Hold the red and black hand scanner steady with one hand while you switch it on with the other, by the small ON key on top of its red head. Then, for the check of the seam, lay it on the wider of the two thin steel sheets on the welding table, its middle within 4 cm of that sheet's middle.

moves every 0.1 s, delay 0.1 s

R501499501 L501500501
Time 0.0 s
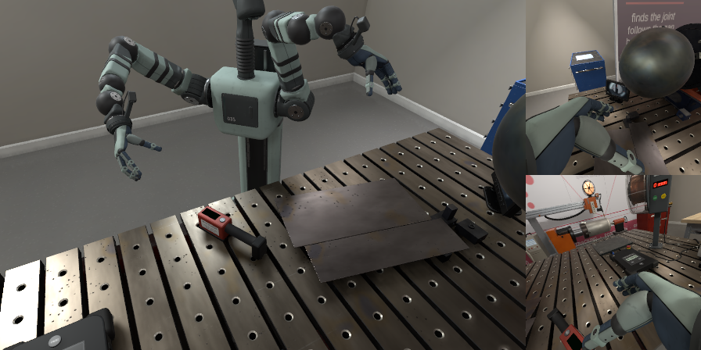C539 R425622418581555481467516407081t513490603i518589604m503590605r489590602e384583522 L574577429527574438415487448081t513510603i518411604m503411605r489410602e512561507

L499503499502502500500
L498506492505506499500
L497511485508511498500
R501500500 L496515481509514497500
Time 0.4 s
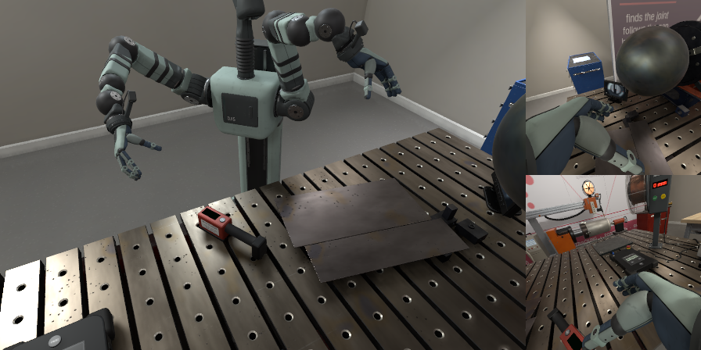C539 R425622418581555481467516407081t513490603i518589604m503590605r489590602e384583522 L573579427524576440412491453081t513510603i518411604m503411605r489410602e512561506

L494516480510515497500
L492516481510515497500
L491516482510516497500
L491517482510516497500
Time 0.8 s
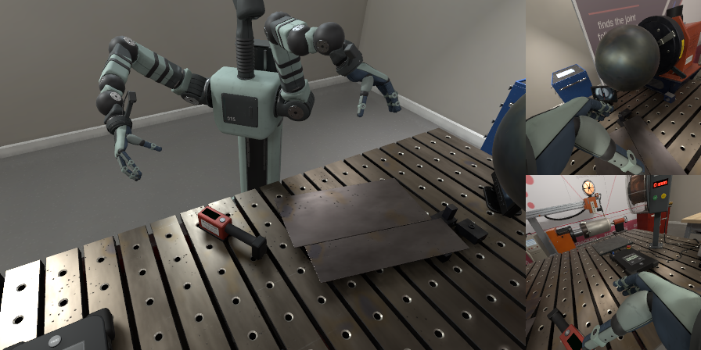C539 R425622418581555481468516407081t513490603i518589604m503590605r489590602e384583522 L570587418515584448404501473081t513510603i518411604m503411605r489410602e514561503

L491517482510516497500
L490517482509516497500
L488517483509516498500
L487517485509517498500
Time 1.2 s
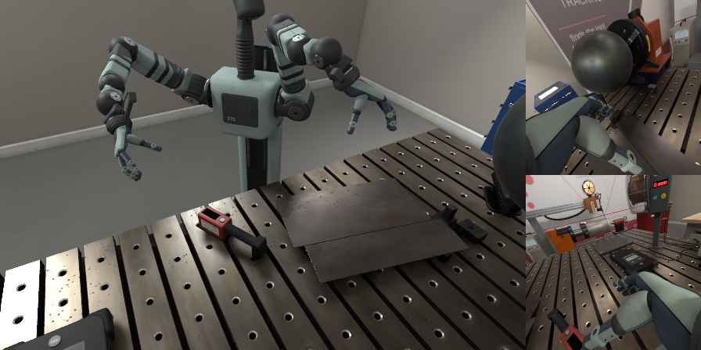C539 R425622418581555481467516407081t513490603i518589604m503590605r489590602e384583522 L565594410508590458400507497081t513510603i518411604m503411605r489410602e515561500

L487517486509517498500
L486518486508517499500
L485518486508517499500
L484518487508517499500
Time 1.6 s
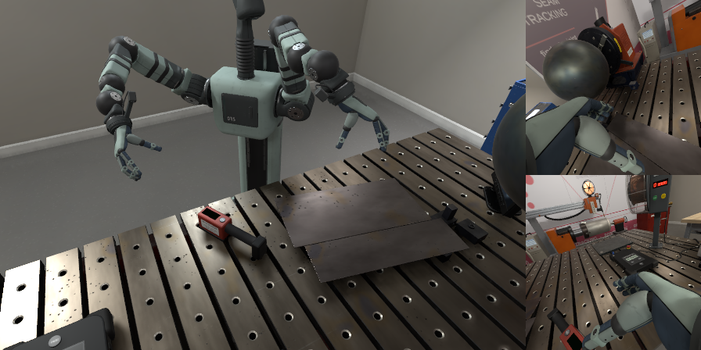C539 R425622418581555481467516407081t513490603i518589604m503590605r489590602e384583522 L559602404501595469403508523081t513510603i518411604m503411605r489410602e517562497

L484518488507517499500
L483518489507517499500
L481518490506518499500
L481518491506518500500
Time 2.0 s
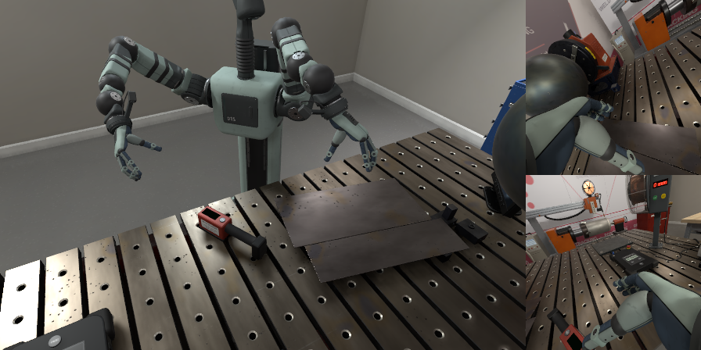C539 R425622418581555481467516407081t513490603i518589604m503590605r489590602e384583522 L551610398497598481412506548081t513510603i518411604m503411605r489410602e518562493

L480518493506518500500
L479518494506518500500
L478518494505518501500
L477518495504518501500
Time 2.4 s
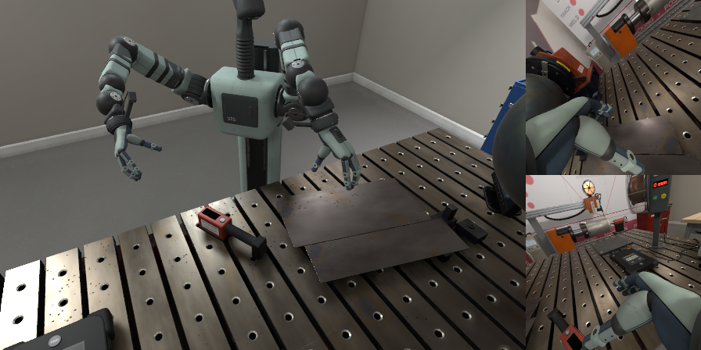C539 R425622418581555481468516407081t513490603i518589604m503590605r489590602e384583522 L542619395493599491428501570081t513510603i518411604m503411605r489410602e520563491

L477518496504518501500
L476518498504519502500
L475518499503519502500
L474518500503519502500
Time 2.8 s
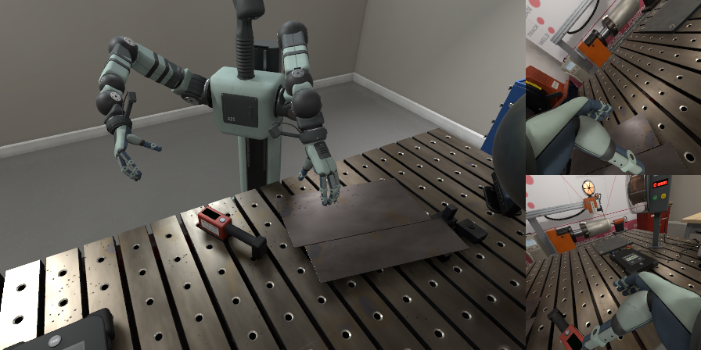C539 R425622418581555481468516407081t513490603i518589604m503590605r489590602e384583522 L531627394490599500450495587081t513510603i518411604m503411605r489410602e523564489

L473517501502518503500
L473517502502518504500
L472517504501519504500
L472517505501519504500
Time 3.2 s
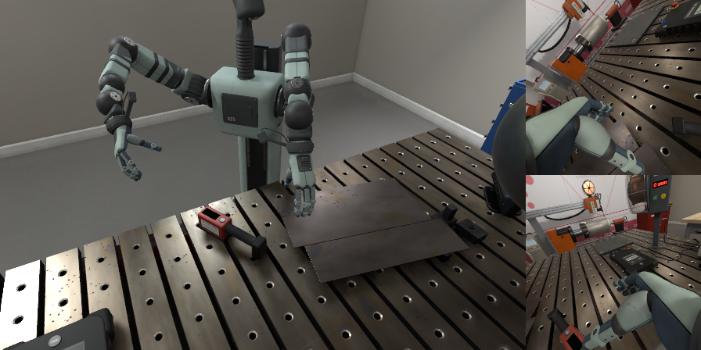C539 R425622418581555481468516407081t513490603i518589604m503590605r489590602e384583522 L519634394487599506476490597081t513510603i518411604m503411605r489410602e525564486

L471517506500518505500
L471517507500518505500
L470517509499518506500
L470516510498518507500
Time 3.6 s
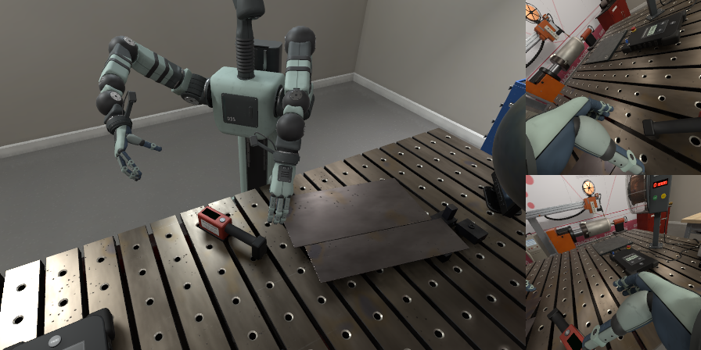C539 R425622418581555481468516407081t513490603i518589604m503590605r489590602e384583522 L506642396483598511503490599081t513510603i518411604m503411605r489410602e528566483

L470516511498518507500
L469516511497517508500
L469516512497516509500
L470516513496516509500
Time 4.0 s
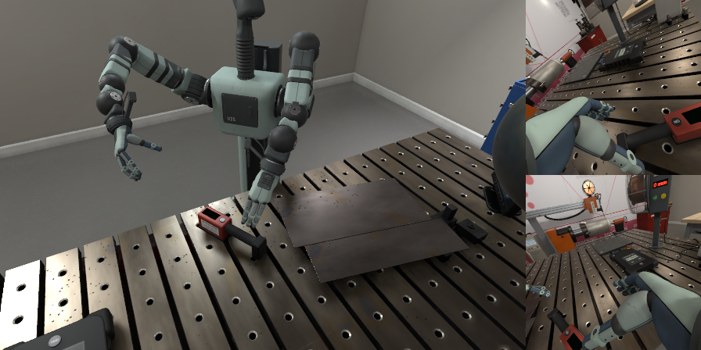C539 R425622418581555481468516407081t513490603i518589604m503590605r489590602e384583522 L493649400475596513530495595081t513510603i518411604m503411605r489410602e530568479

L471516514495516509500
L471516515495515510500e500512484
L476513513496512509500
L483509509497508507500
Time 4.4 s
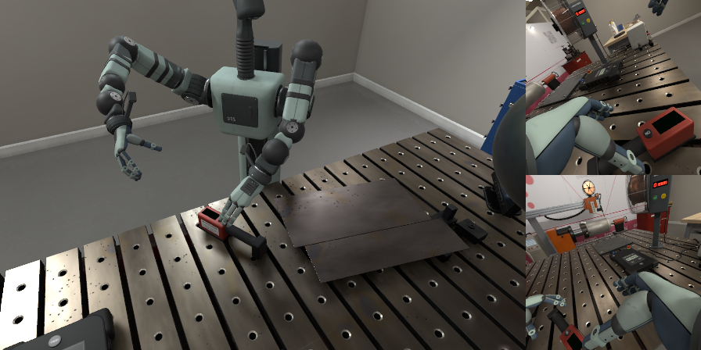C539 R425622418581555481467516407081t513490603i518589604m503590605r489590602e384583522 L480656406465593513550506586081t513510603i518411604m503411605r489410602e532572473

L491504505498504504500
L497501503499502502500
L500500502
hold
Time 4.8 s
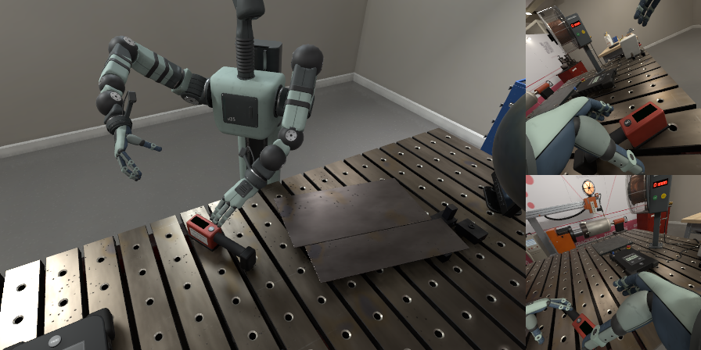C539 R425622418581555481468516407081t513490603i518589604m503590605r489590602e384583522 L476658408461591513555511583081t513510603i518411604m503411605r489410602e532574470

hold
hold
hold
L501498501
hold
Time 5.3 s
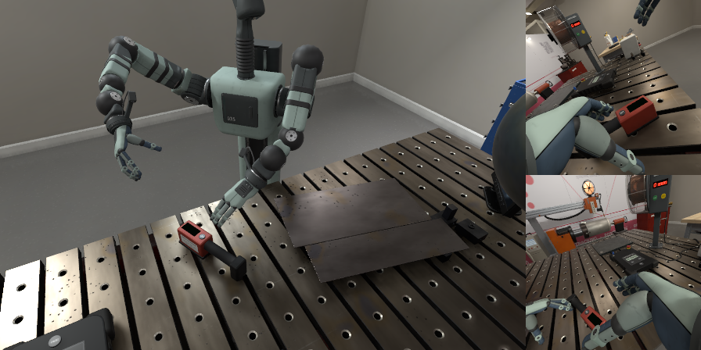C539 R425622418581555481468516407081t513490603i518589604m503590605r489590602e384583522 L476658408461591513555511583081t513510603i518411604m503411605r489410602e532574470

hold
L499500499
L488502485500502500500
L477504470500503500500
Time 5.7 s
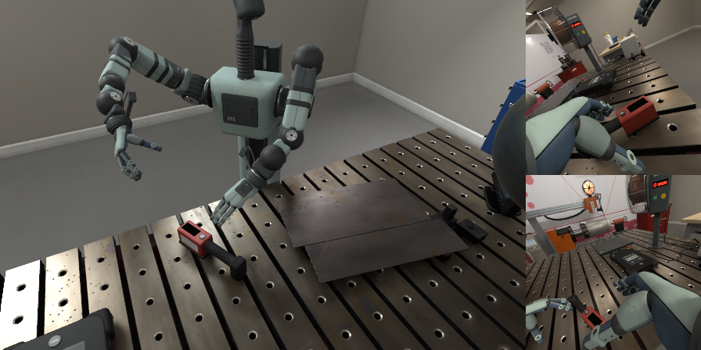C539 R425622418581555481468516407081t513490603i518589604m503590605r489590602e384583522 L476658407461591513555511583081t513510603i518411604m503411605r489410602e532574470

L473505466500504500500
L477504471500503500500
L488501485
L497499497
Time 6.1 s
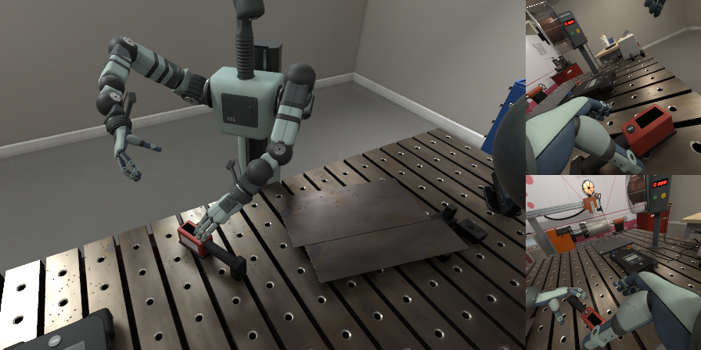C539 R425622417581555481467516407081t513490603i518589604m503590605r489590602e384583522 L466660394463591516559511580081t513510603i518411604m503411605r489410602e526585461

hold
L501499501
L500502500t500499501i500502501m500502500r500502500
L497512500t500496501i500505501m500505500r500505500
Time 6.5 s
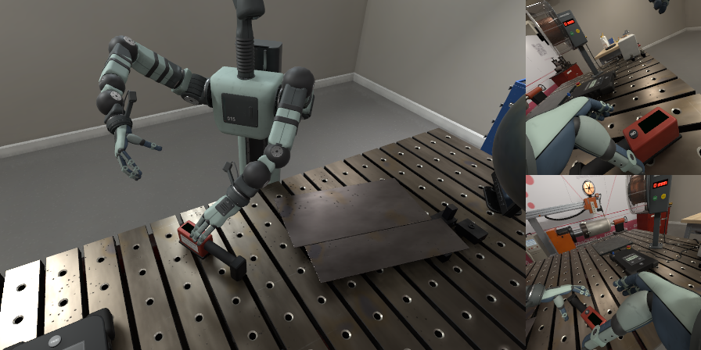C539 R425622418581555481467516407081t513490603i518589604m503590605r489590602e384583522 L465660393462591515559511580081t513510603i518411604m503411605r489410602e526586460

L494523501r500505500
L492532502t500494501i500505500m500505500r500505500
L493534503t500493501i500505500m500505500r500505500
L495527503t500494500i500505500m500505500r500505500
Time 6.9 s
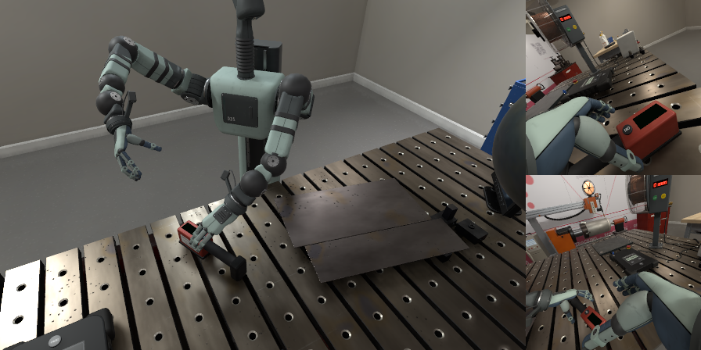C539 R425622418581555481467516407081t513490603i518589604m503590605r489590602e384583522 L462669393462591515559511580078t513506604i518417605m503415605r490415602e523591457

L497517503t500496500i500505500m500505500r500505500
L499507502t500497500i500505500m500505500r500505500
Lt500496500i500505500m500505500r500505500
Lt500496500i500505500m500505500r500505500
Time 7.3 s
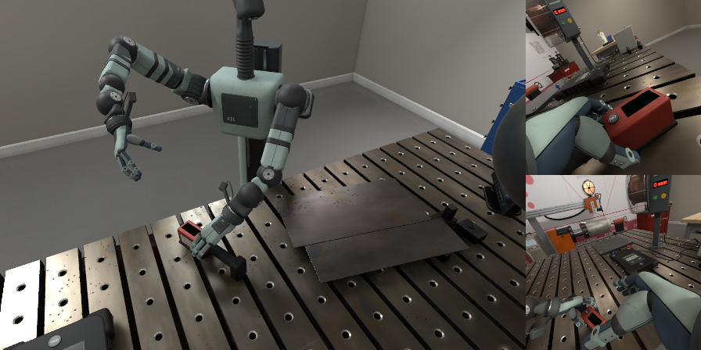C539 R425622418581555481468516407081t513490603i518589604m503590605r489590602e384583522 L461677394462591515559511580065t513500605i518423605m503421605r490421602e522596455

Lt500496500i500505500m500505500r500505500
Lt500496500i500505500m500505500r500505500
Lt500496500i500505500m500505500r500505500
Rt504502501i500502499 Lt500496500i500505500m500505500r500505500
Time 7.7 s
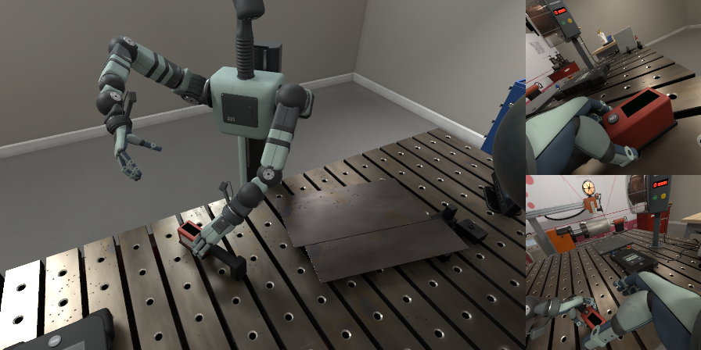C539 R425622418581555481468516407081t513490603i518589604m503590605r489590602e384583522 L461677394462591515559511580055t513495605i518429605m504427605r490427602e522596455

Rt528520501i501511495m500507499r500503499 Lt500496500i500505500m500505500r500505500
Rt548546491i503519490m500518495r499510496 Lt500496500i500499500m500505500r500505500
Rt546569474i504528480m500528490r497521490 Lt500496500i500499500m499500500r500505500
Rt516577461m500527487r497523486 Lt499500500i500501500m500501500r500505500
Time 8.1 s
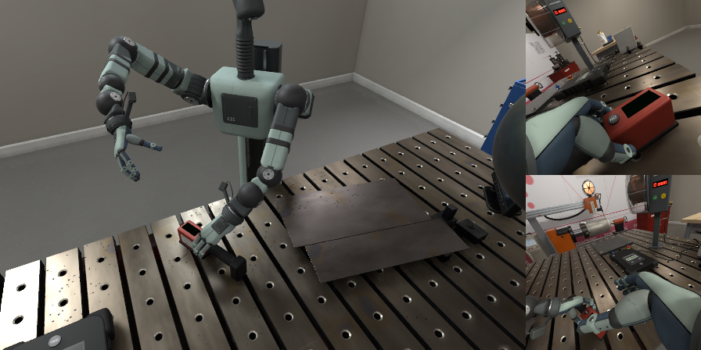C539 R425622418581555481468516407079t538505605i519597601m503596604r489593601e384583522 L461677394462591515559511580046t513491605i518432605m504432605r490433602e522596455

Rt490560465i502514487m500521486r497517489 Lt500497500i500504500r500503500
Rt481534480i501506493r498510492 Lm500503500
Rt487512494i500501499m500504496 Lt500496500r500501500
Rt495497504i495483513m500482512r500494505
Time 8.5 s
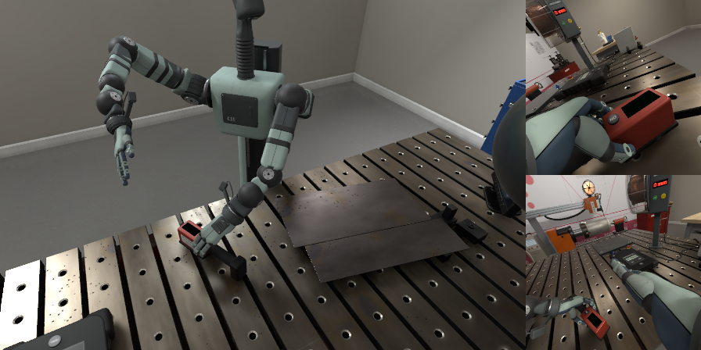C539 R425622418581555481468516407026t554582565i522616586m503626589r486617588e384583522 L461677394462591515559511580046t513490605i518432605m503432605r490438602e522596455

Rt494483510i492455522m500441515r502462516
Rt486471510i493434517m501416489r505426500
Rt476463502i498442506m502430465r505426469
Rt477467495i500464498m502464462r504452454
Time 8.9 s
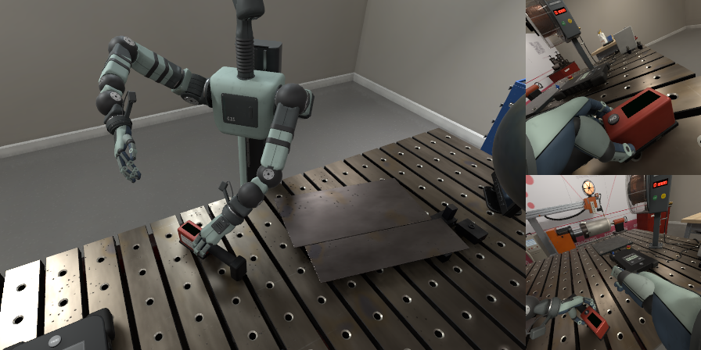C539 R425622418581555481468516407000t543572574i514578607m504572604r488581602e384583522 L461677394462591515559511580045t513490605i518432605m503432606r490438602e522596455

Rt483479495i501486497m501491479
Rt491489498i500495499m501498493r501498486
Rt496496498m500500495
Lt501488498i500508499m500505499
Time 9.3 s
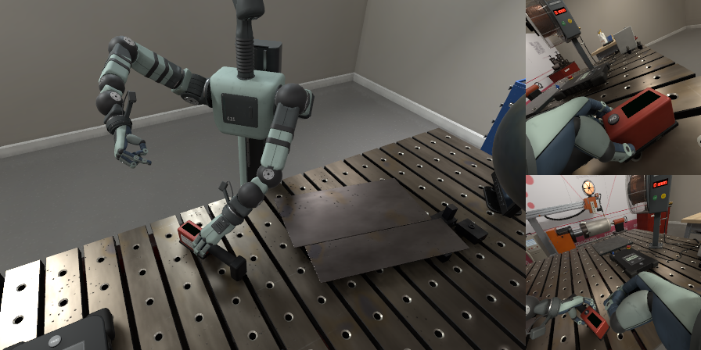C539 R425622418581555481468516407000t520541570i514543605m505536566r492534557e384583522 L461677394462591515559511580045t513490605i518432605m503432606r490438602e522596455

Rt499499499 Lt502471493i500517497m501510497
Rt499499499i500498499 Lt504458485i499526494m501514496
Rt499499499 Li499526493
Rt499499499 Lt504458484i499528493m500516496r500502500
Ri500499500 Lm500517496r500503500
R504499500498499502500i500500501 L500498501i500528492
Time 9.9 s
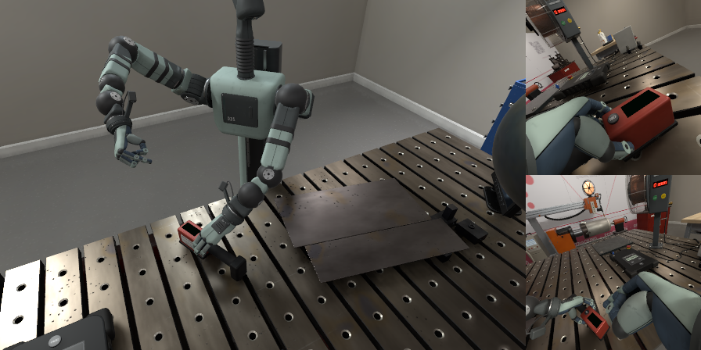C539 R425622418581555481468516407000t518538567i514540604m505537562r492534556e384583522 L461677394463591516559511580042t513487605i517433605m503433605r490439602e522596455

R509500499495496505500 L500494501
R518500497492493508500 L500487501
R529500495490491511500 L500477501
R538500494489490512500 L501469501499497501500
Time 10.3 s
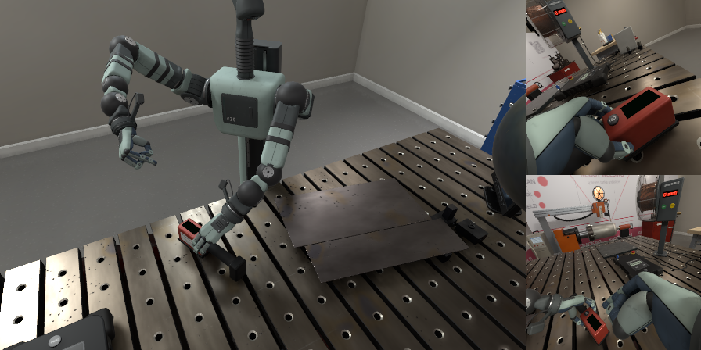C539 R430623416578560482473505404000t518537567i515539604m505537562r492534556e386582521 L461674394463591516559511580042t512488605i519434605m503433606r490441602e522594455

R542501493488490512500 L503463502499493500500
R543502493488489512500 L505461503500490500500
R542503493488489512500 L508462504500488500500
R542503492488490512500 L515467505500488500500
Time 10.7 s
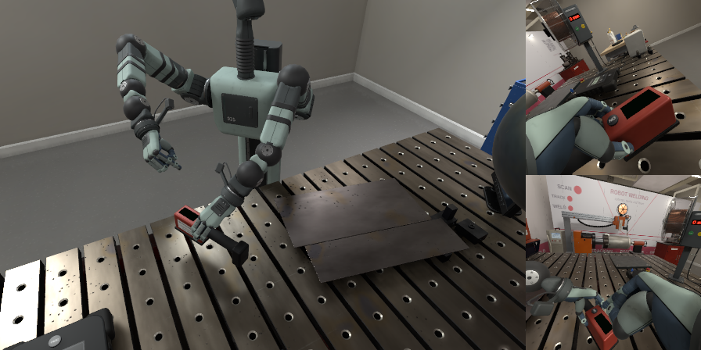C539 R447624413568571482490485402000t518537567i515539604m505537562r492534556e394579514 L462660394461591511550511586042t512488605i519434605m504433606r490441602e523585462

R542505491488490512500 L523474508500488500500
R541509491488490512500 L530482509500488500500
R540513491488490512500 L534490510500488500500
R538515491488490512500 L535495510500488499500
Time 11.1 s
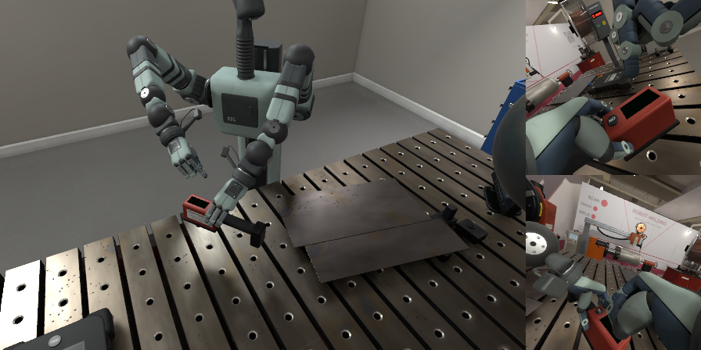C539 R464627408557579479509468406000t518537567i515539604m505537562r492534556e406578506 L472651397459591504533511594042t512488605i519434605m504433606r490441602e526574471

R535518491488490512500 L533498511500489499500
R530517491489490511500 L528499510500489500500t506458483m500516495
R524516493491492509500 L519499507500491500500
R517513495494495506500 L511498505500494499500
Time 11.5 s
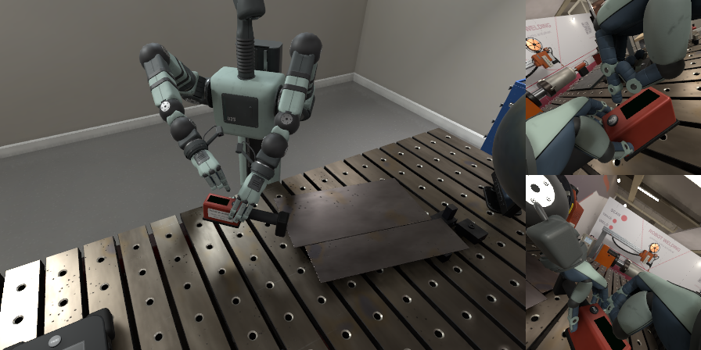C539 R479635403547584473529457415000t518537567i515539604m505537562r492534556e417581498 L485651400459591497517511598042t512488605i519434605m503433606r490441602e531568478

R510509497
R505505499499499500500
L499498502500500500500
R500499502
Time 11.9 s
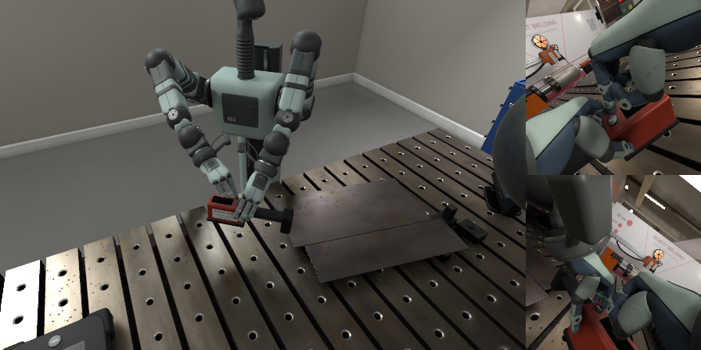C539 R483639402545585472534455417000t518537567i515539604m505537562r492534556e422584494 L487651401460591496514511598042t513488605i519434605m503433606r490441602e531567480

hold
hold
L500497501
hold
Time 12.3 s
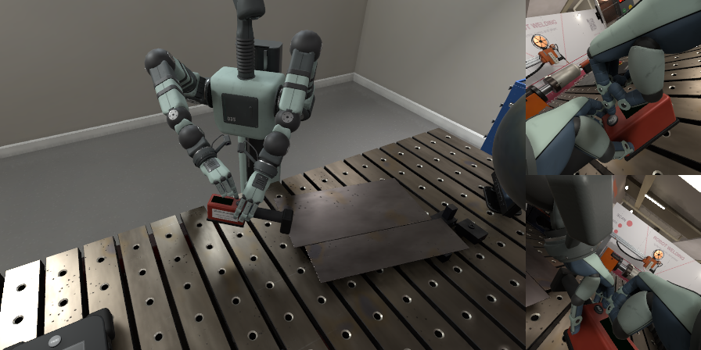C539 R483639402545585472533455417000t518537567i515539604m505537562r492534556e422584494 L487651401459591496514511598042t513488605i519434605m503433606r490441602e531567480

R498498503
hold
hold
hold
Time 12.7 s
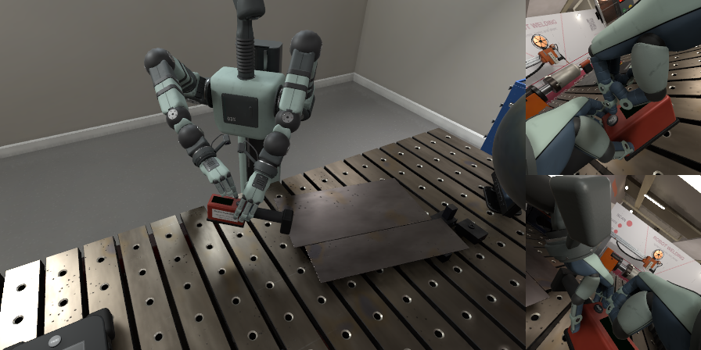C539 R483639402545585471533455417000t518537567i515539604m505537562r492534556e421584494 L487651401459591496514511598042t513488605i519434605m503433606r490441602e531567480

R502500500
R504501499
R505502499
R504503500
R501508501
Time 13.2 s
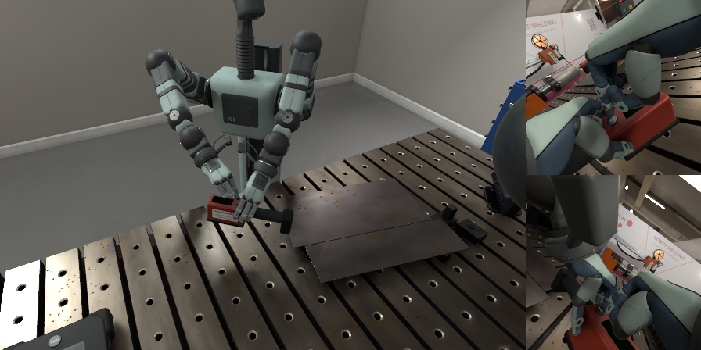C539 R484639401545585472533455417000t518537567i515539604m505537562r492534556e423585493 L487651401459591496514511598042t513488605i519434605m503433606r490441602e531567480

R499510502
R499507502
R499501502
R500492502i500502501
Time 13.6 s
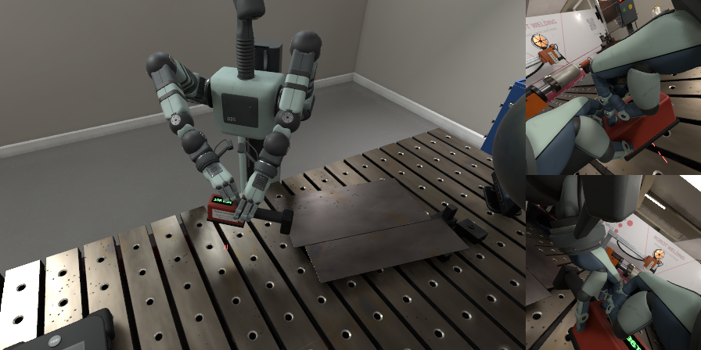C539 R484643401545585471533454417000t518537567i515539604m505537562r492534556e423586492 L487652401459591496514511598042t513488605i519434605m503433606r490441602e531567479

R499483502
R495477504
R492478506i499500500
R494486505i500499500 Lt507458483i498527492m501517494
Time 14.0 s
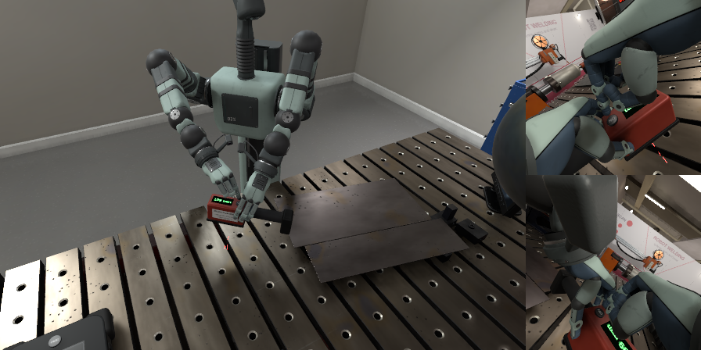C539 R484637401545585471533455417000t518537567i515541605m505537562r492534556e422584494 L487651401459591496514511598042t513488605i519434605m503433606r490441602e531567480

hold
R499498501
hold
R498498502 L501497502t502458483m500515495
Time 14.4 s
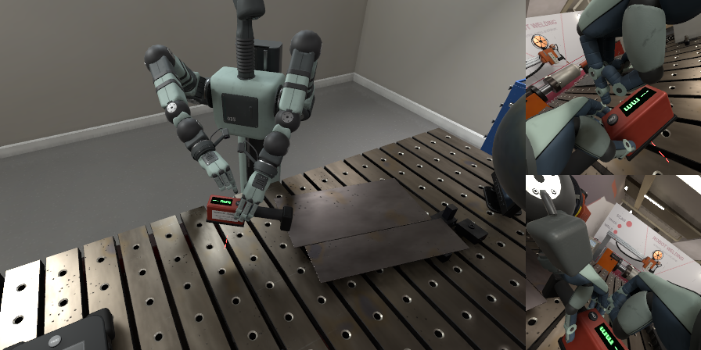C539 R482634402545585472533455417000t518537567i515540605m505537562r492534556e422582496 L487651401459591496514511598041t516488605i517434605m504434605r490441602e531567480

R493492505 L508498505500498499500
R486485508 L517498508500496499500
R479480511 L531498513499495499500
R475479514 L542499516499495498500t501458483
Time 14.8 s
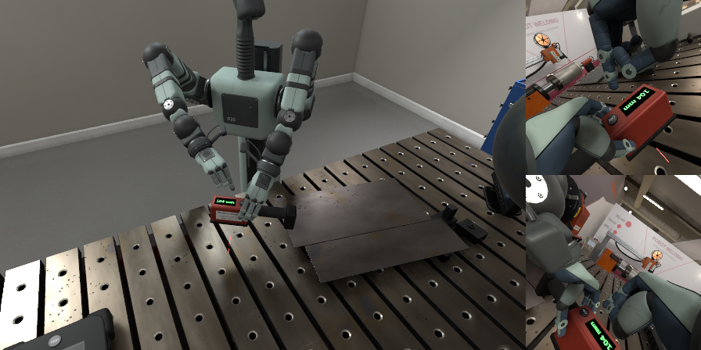C539 R479631403545585471533455417000t518537567i515540605m505537562r492534556e420580498 L490652402460592495511510599041t516488605i516433605m503434605r490441602e533566481

R473479515 L547500517500495498500
R472480516 L547500517500494498500
R470483516 L547500517499494498500
R470484517 L547500518499494498500
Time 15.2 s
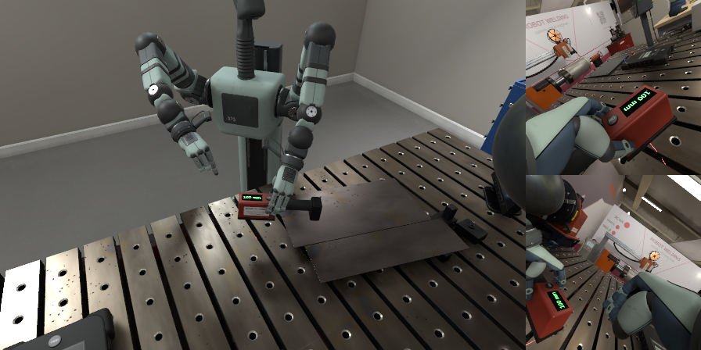C539 R468623409545585471533454417000t518537567i515540605m505537562r492534556e412575506 L509652409463592491503511599041t515488605i516433605m503434605r490441602e543563488

R470485517 L547500518500494498500t501458483e515497515
R471487517 L547500518500495498500e502496512
R477491514 L547500518500495498500e492497507
R485494509 L547500517500494497500e493498504
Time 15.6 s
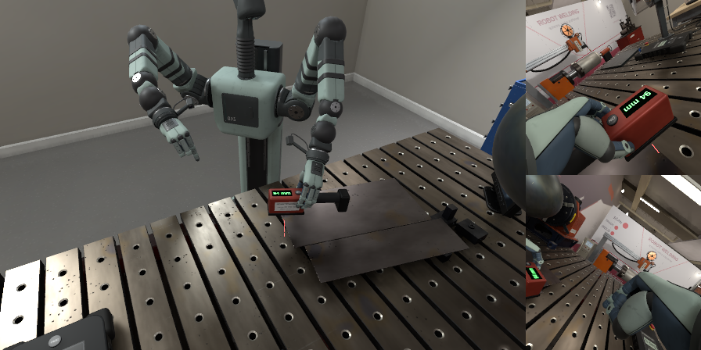C539 R456617415545585471533454417000t518537567i515540605m505537562r492534556e404572515 L530654416465593487495512599041t513488605i516434605m503434605r490441602e550562495

R493497505 L547501517500494498500e496499500
R498498503e496503500 L548502517500494498500e496501495
L547505518500494498500e496505488
R499499501 L544507517500495498500e499508481
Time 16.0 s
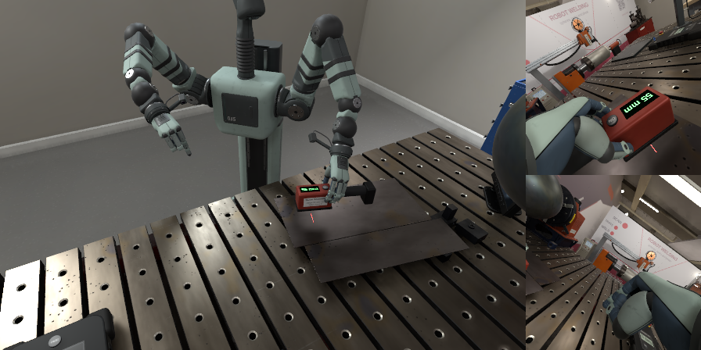C539 R452615418545585471533455417000t518537567i515540605m505537562r492534556e401572518 L550655423469594484487512598042t511488605i516434605m503433605r490441602e548561495

L533516513500495498500e502513472
L521524508500496498500e504517468
L509522505e503518471
L503513503e502512481
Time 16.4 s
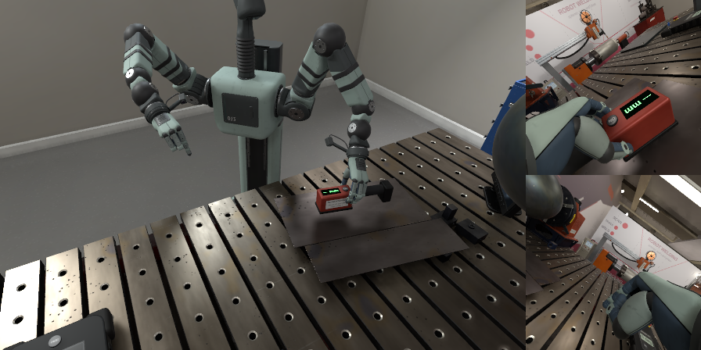C539 R452615418545585472533455417000t518537567i515540605m505537562r492534556e401573518 L565662428473595482480513597042t511488604i516434605m503433605r490441602e549566485

L499505502e500506491
hold
hold
hold
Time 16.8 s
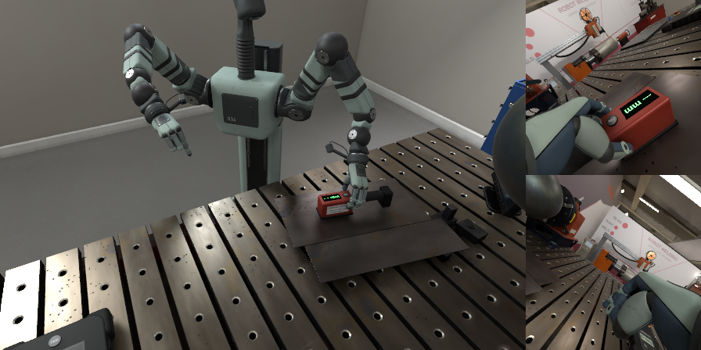C539 R452615418545585472533455417000t518537567i515540605m505537562r492534556e401573518 L566667428473595482480513597042t511488604i516434605m503433605r490441602e549569480

hold
L500497502
L500498502
L500500502
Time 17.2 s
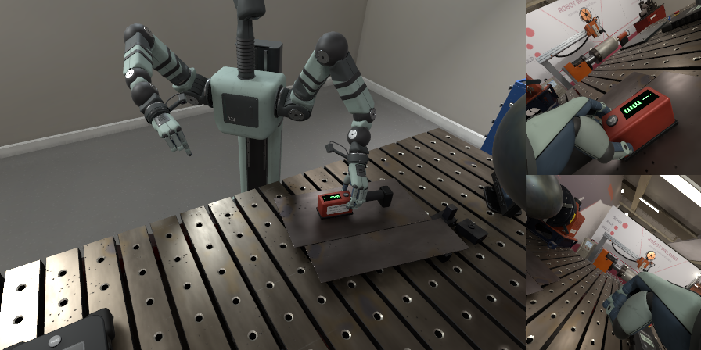C539 R452615417545585472533455417000t518537567i515540605m505537562r492534556e401573518 L566667428473595482480512597042t511488604i516434605m503433605r490441602e549569480

L499503501
L499503501
L500503501
L500503502t506458483m501517495
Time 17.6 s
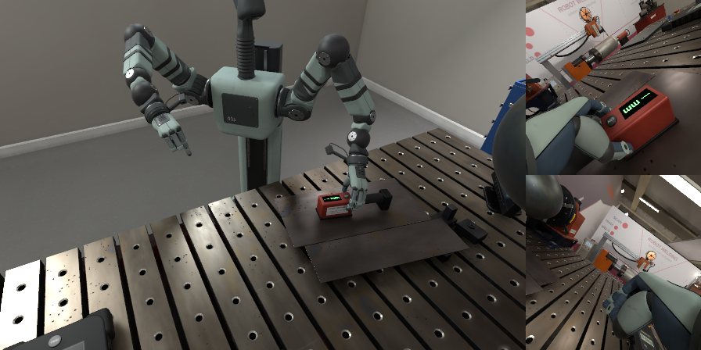C539 R452615417545585472533455417000t518537567i515540605m505537562r492534556e401573518 L566669428473595482480512597042t511488604i516434605m503433605r490441602e551570479

L499497502
hold
hold
hold
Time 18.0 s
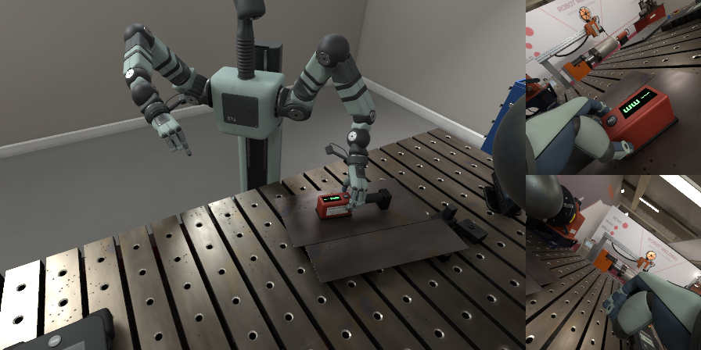C539 R452615417545585472533455417000t518537567i515540605m505537562r492534556e401573518 L566669428473595483480512597042t512488605i517433605m503433606r490441602e550570479

hold
hold
L500499501499500500500t502473493i500517497m500510497
Lt500495500i500503500m500502500
Lt500501500i500499500m500499500r500499500
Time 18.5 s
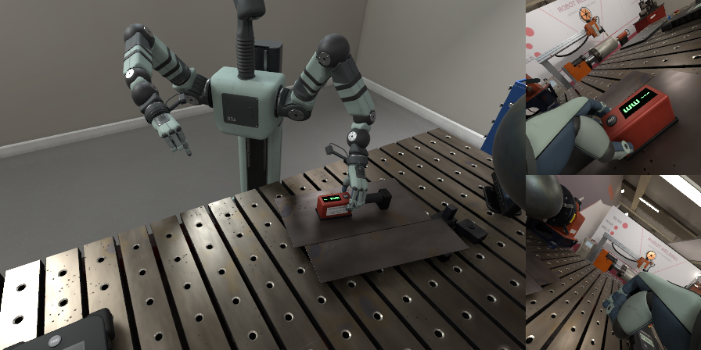C539 R452615418545585472533455417000t518537567i515540605m505537562r492534556e401573518 L566669428473595482480513597042t512488605i517433605m503433606r490441602e551570479

hold
L499499502i500499500m500499500r500498500
Lt500500499m500499500r500498500
Lt500503500i500497500m500496500r500495500
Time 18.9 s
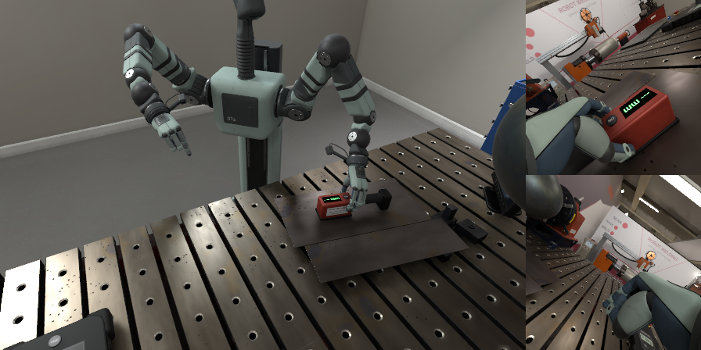C539 R452615417545585471533455417000t518537567i515540605m505537562r492534556e401573518 L566669428473594482480513597046t512490605i517431605m503431606r490440602e551570479

Lt500508499i500493499m500492499r500489500
Lt500509500i501488499m500490499r500486500
Lt500508500i501490500m500491500r500487500
Lt500504500i501495500m500496500
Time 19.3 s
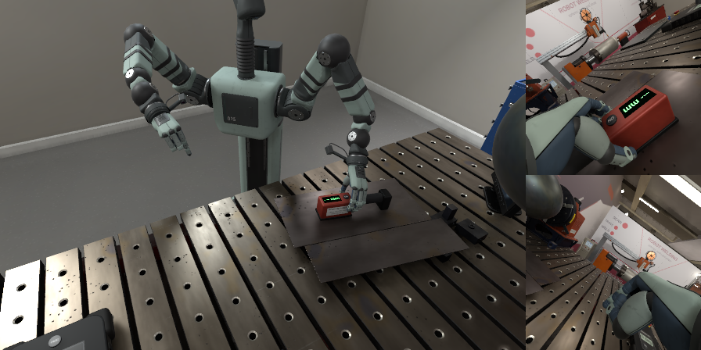C539 R452615418545585471533455417000t518537567i515540605m505537562r492534556e401573518 L566668428473594482480513597059t512496604i517424605m503424605r490430602e551570479

Lt500501500i500500501r500496500
L500496502i500503500m500502500
L501489502i500503500m500502500
L503478503e481493504
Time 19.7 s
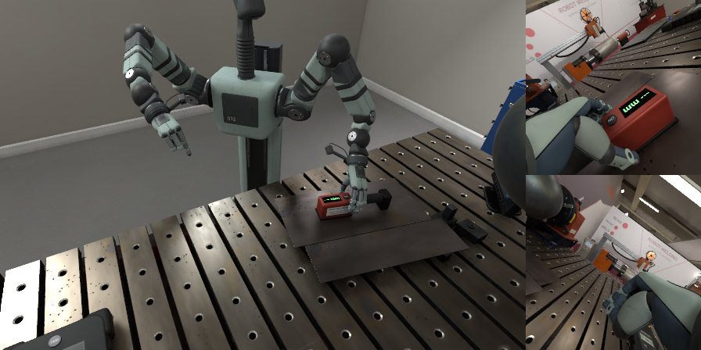C539 R452615417545585472533455417000t518537567i515540605m505537562r492534556e401573518 L566668428473594482480513597067t512500604i518420605m503420605r490422602e551570479

L505466505i500501500e471492505
L508459505e470492506
L515457505e479495504
L523461504e494496505
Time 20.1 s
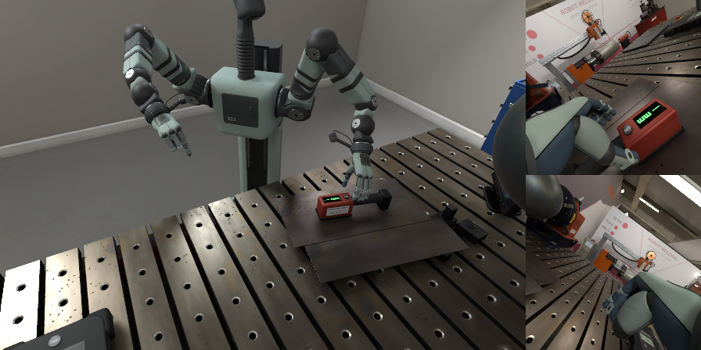C539 R452615418545585472533455417000t518537567i515540605m505537562r492534556e401573518 L568655429473594482480513597065t512499604i518422605m503422605r490422602e541566482

L531468503e510496508
L533475502
L526482502
L517489501
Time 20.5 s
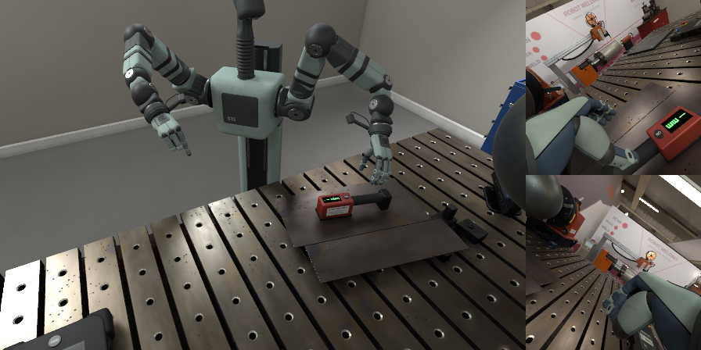C539 R452615418545585471533455417000t518537567i515540605m505537562r492534556e401573518 L580641430473594482480513597065t512499604i518422605m503422605r490422602e543564486

L507495501
hold
hold
hold
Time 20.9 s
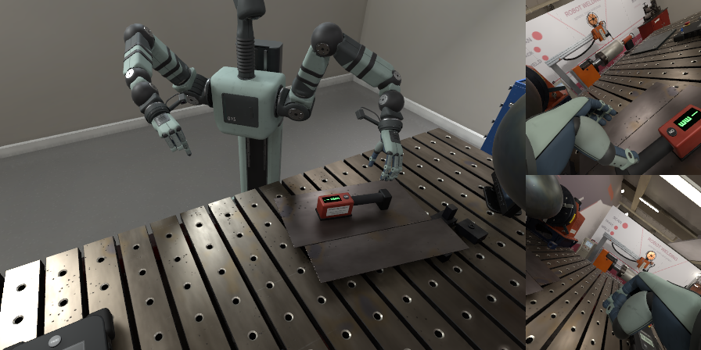C539 R452615418545585472533455417000t518537567i515540605m505537562r492534556e401573518 L585639430473594482480513597065t512499604i518422605m503422605r490422602e547564487

hold
hold
L498498502
hold
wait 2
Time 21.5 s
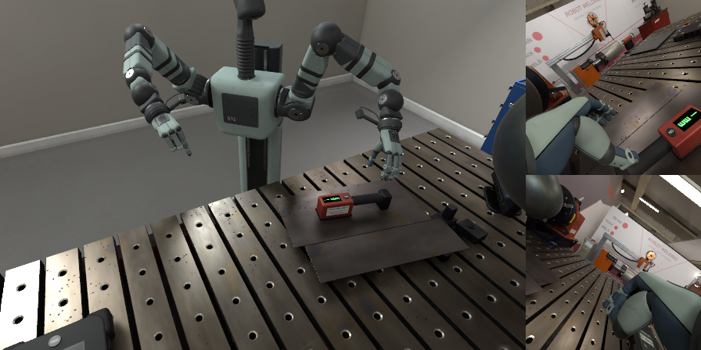C539 R452615418545585472533455417000t518537567i515540605m505537562r492534556e401573518 L584639430473594482480513597065t512499604i518422605m503422605r490422602e546564487

hold
hold
hold
hold
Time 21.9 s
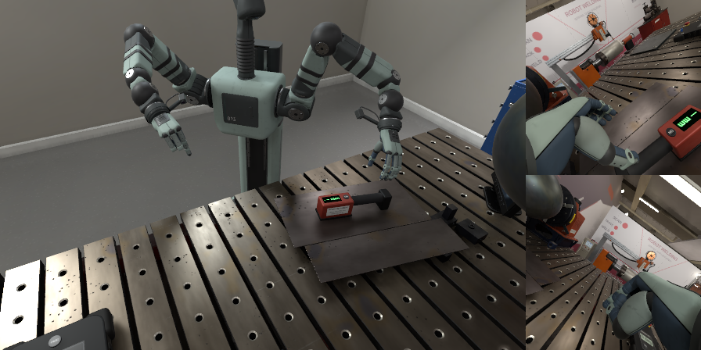C539 R452615418545585472533455417000t518537567i515540605m505537562r492534556e401573518 L584639430473594482480513597065t512499604i518422605m503422605r490422602e546564487

hold
hold
hold
hold
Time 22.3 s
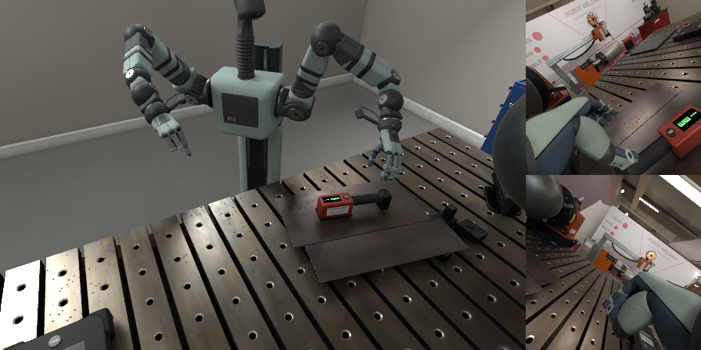C539 R452615418545585472533455417000t518537567i515540605m505537562r492534556e401573518 L584639430473594482480513597065t512499604i518422605m503422605r490422602e546564487

done
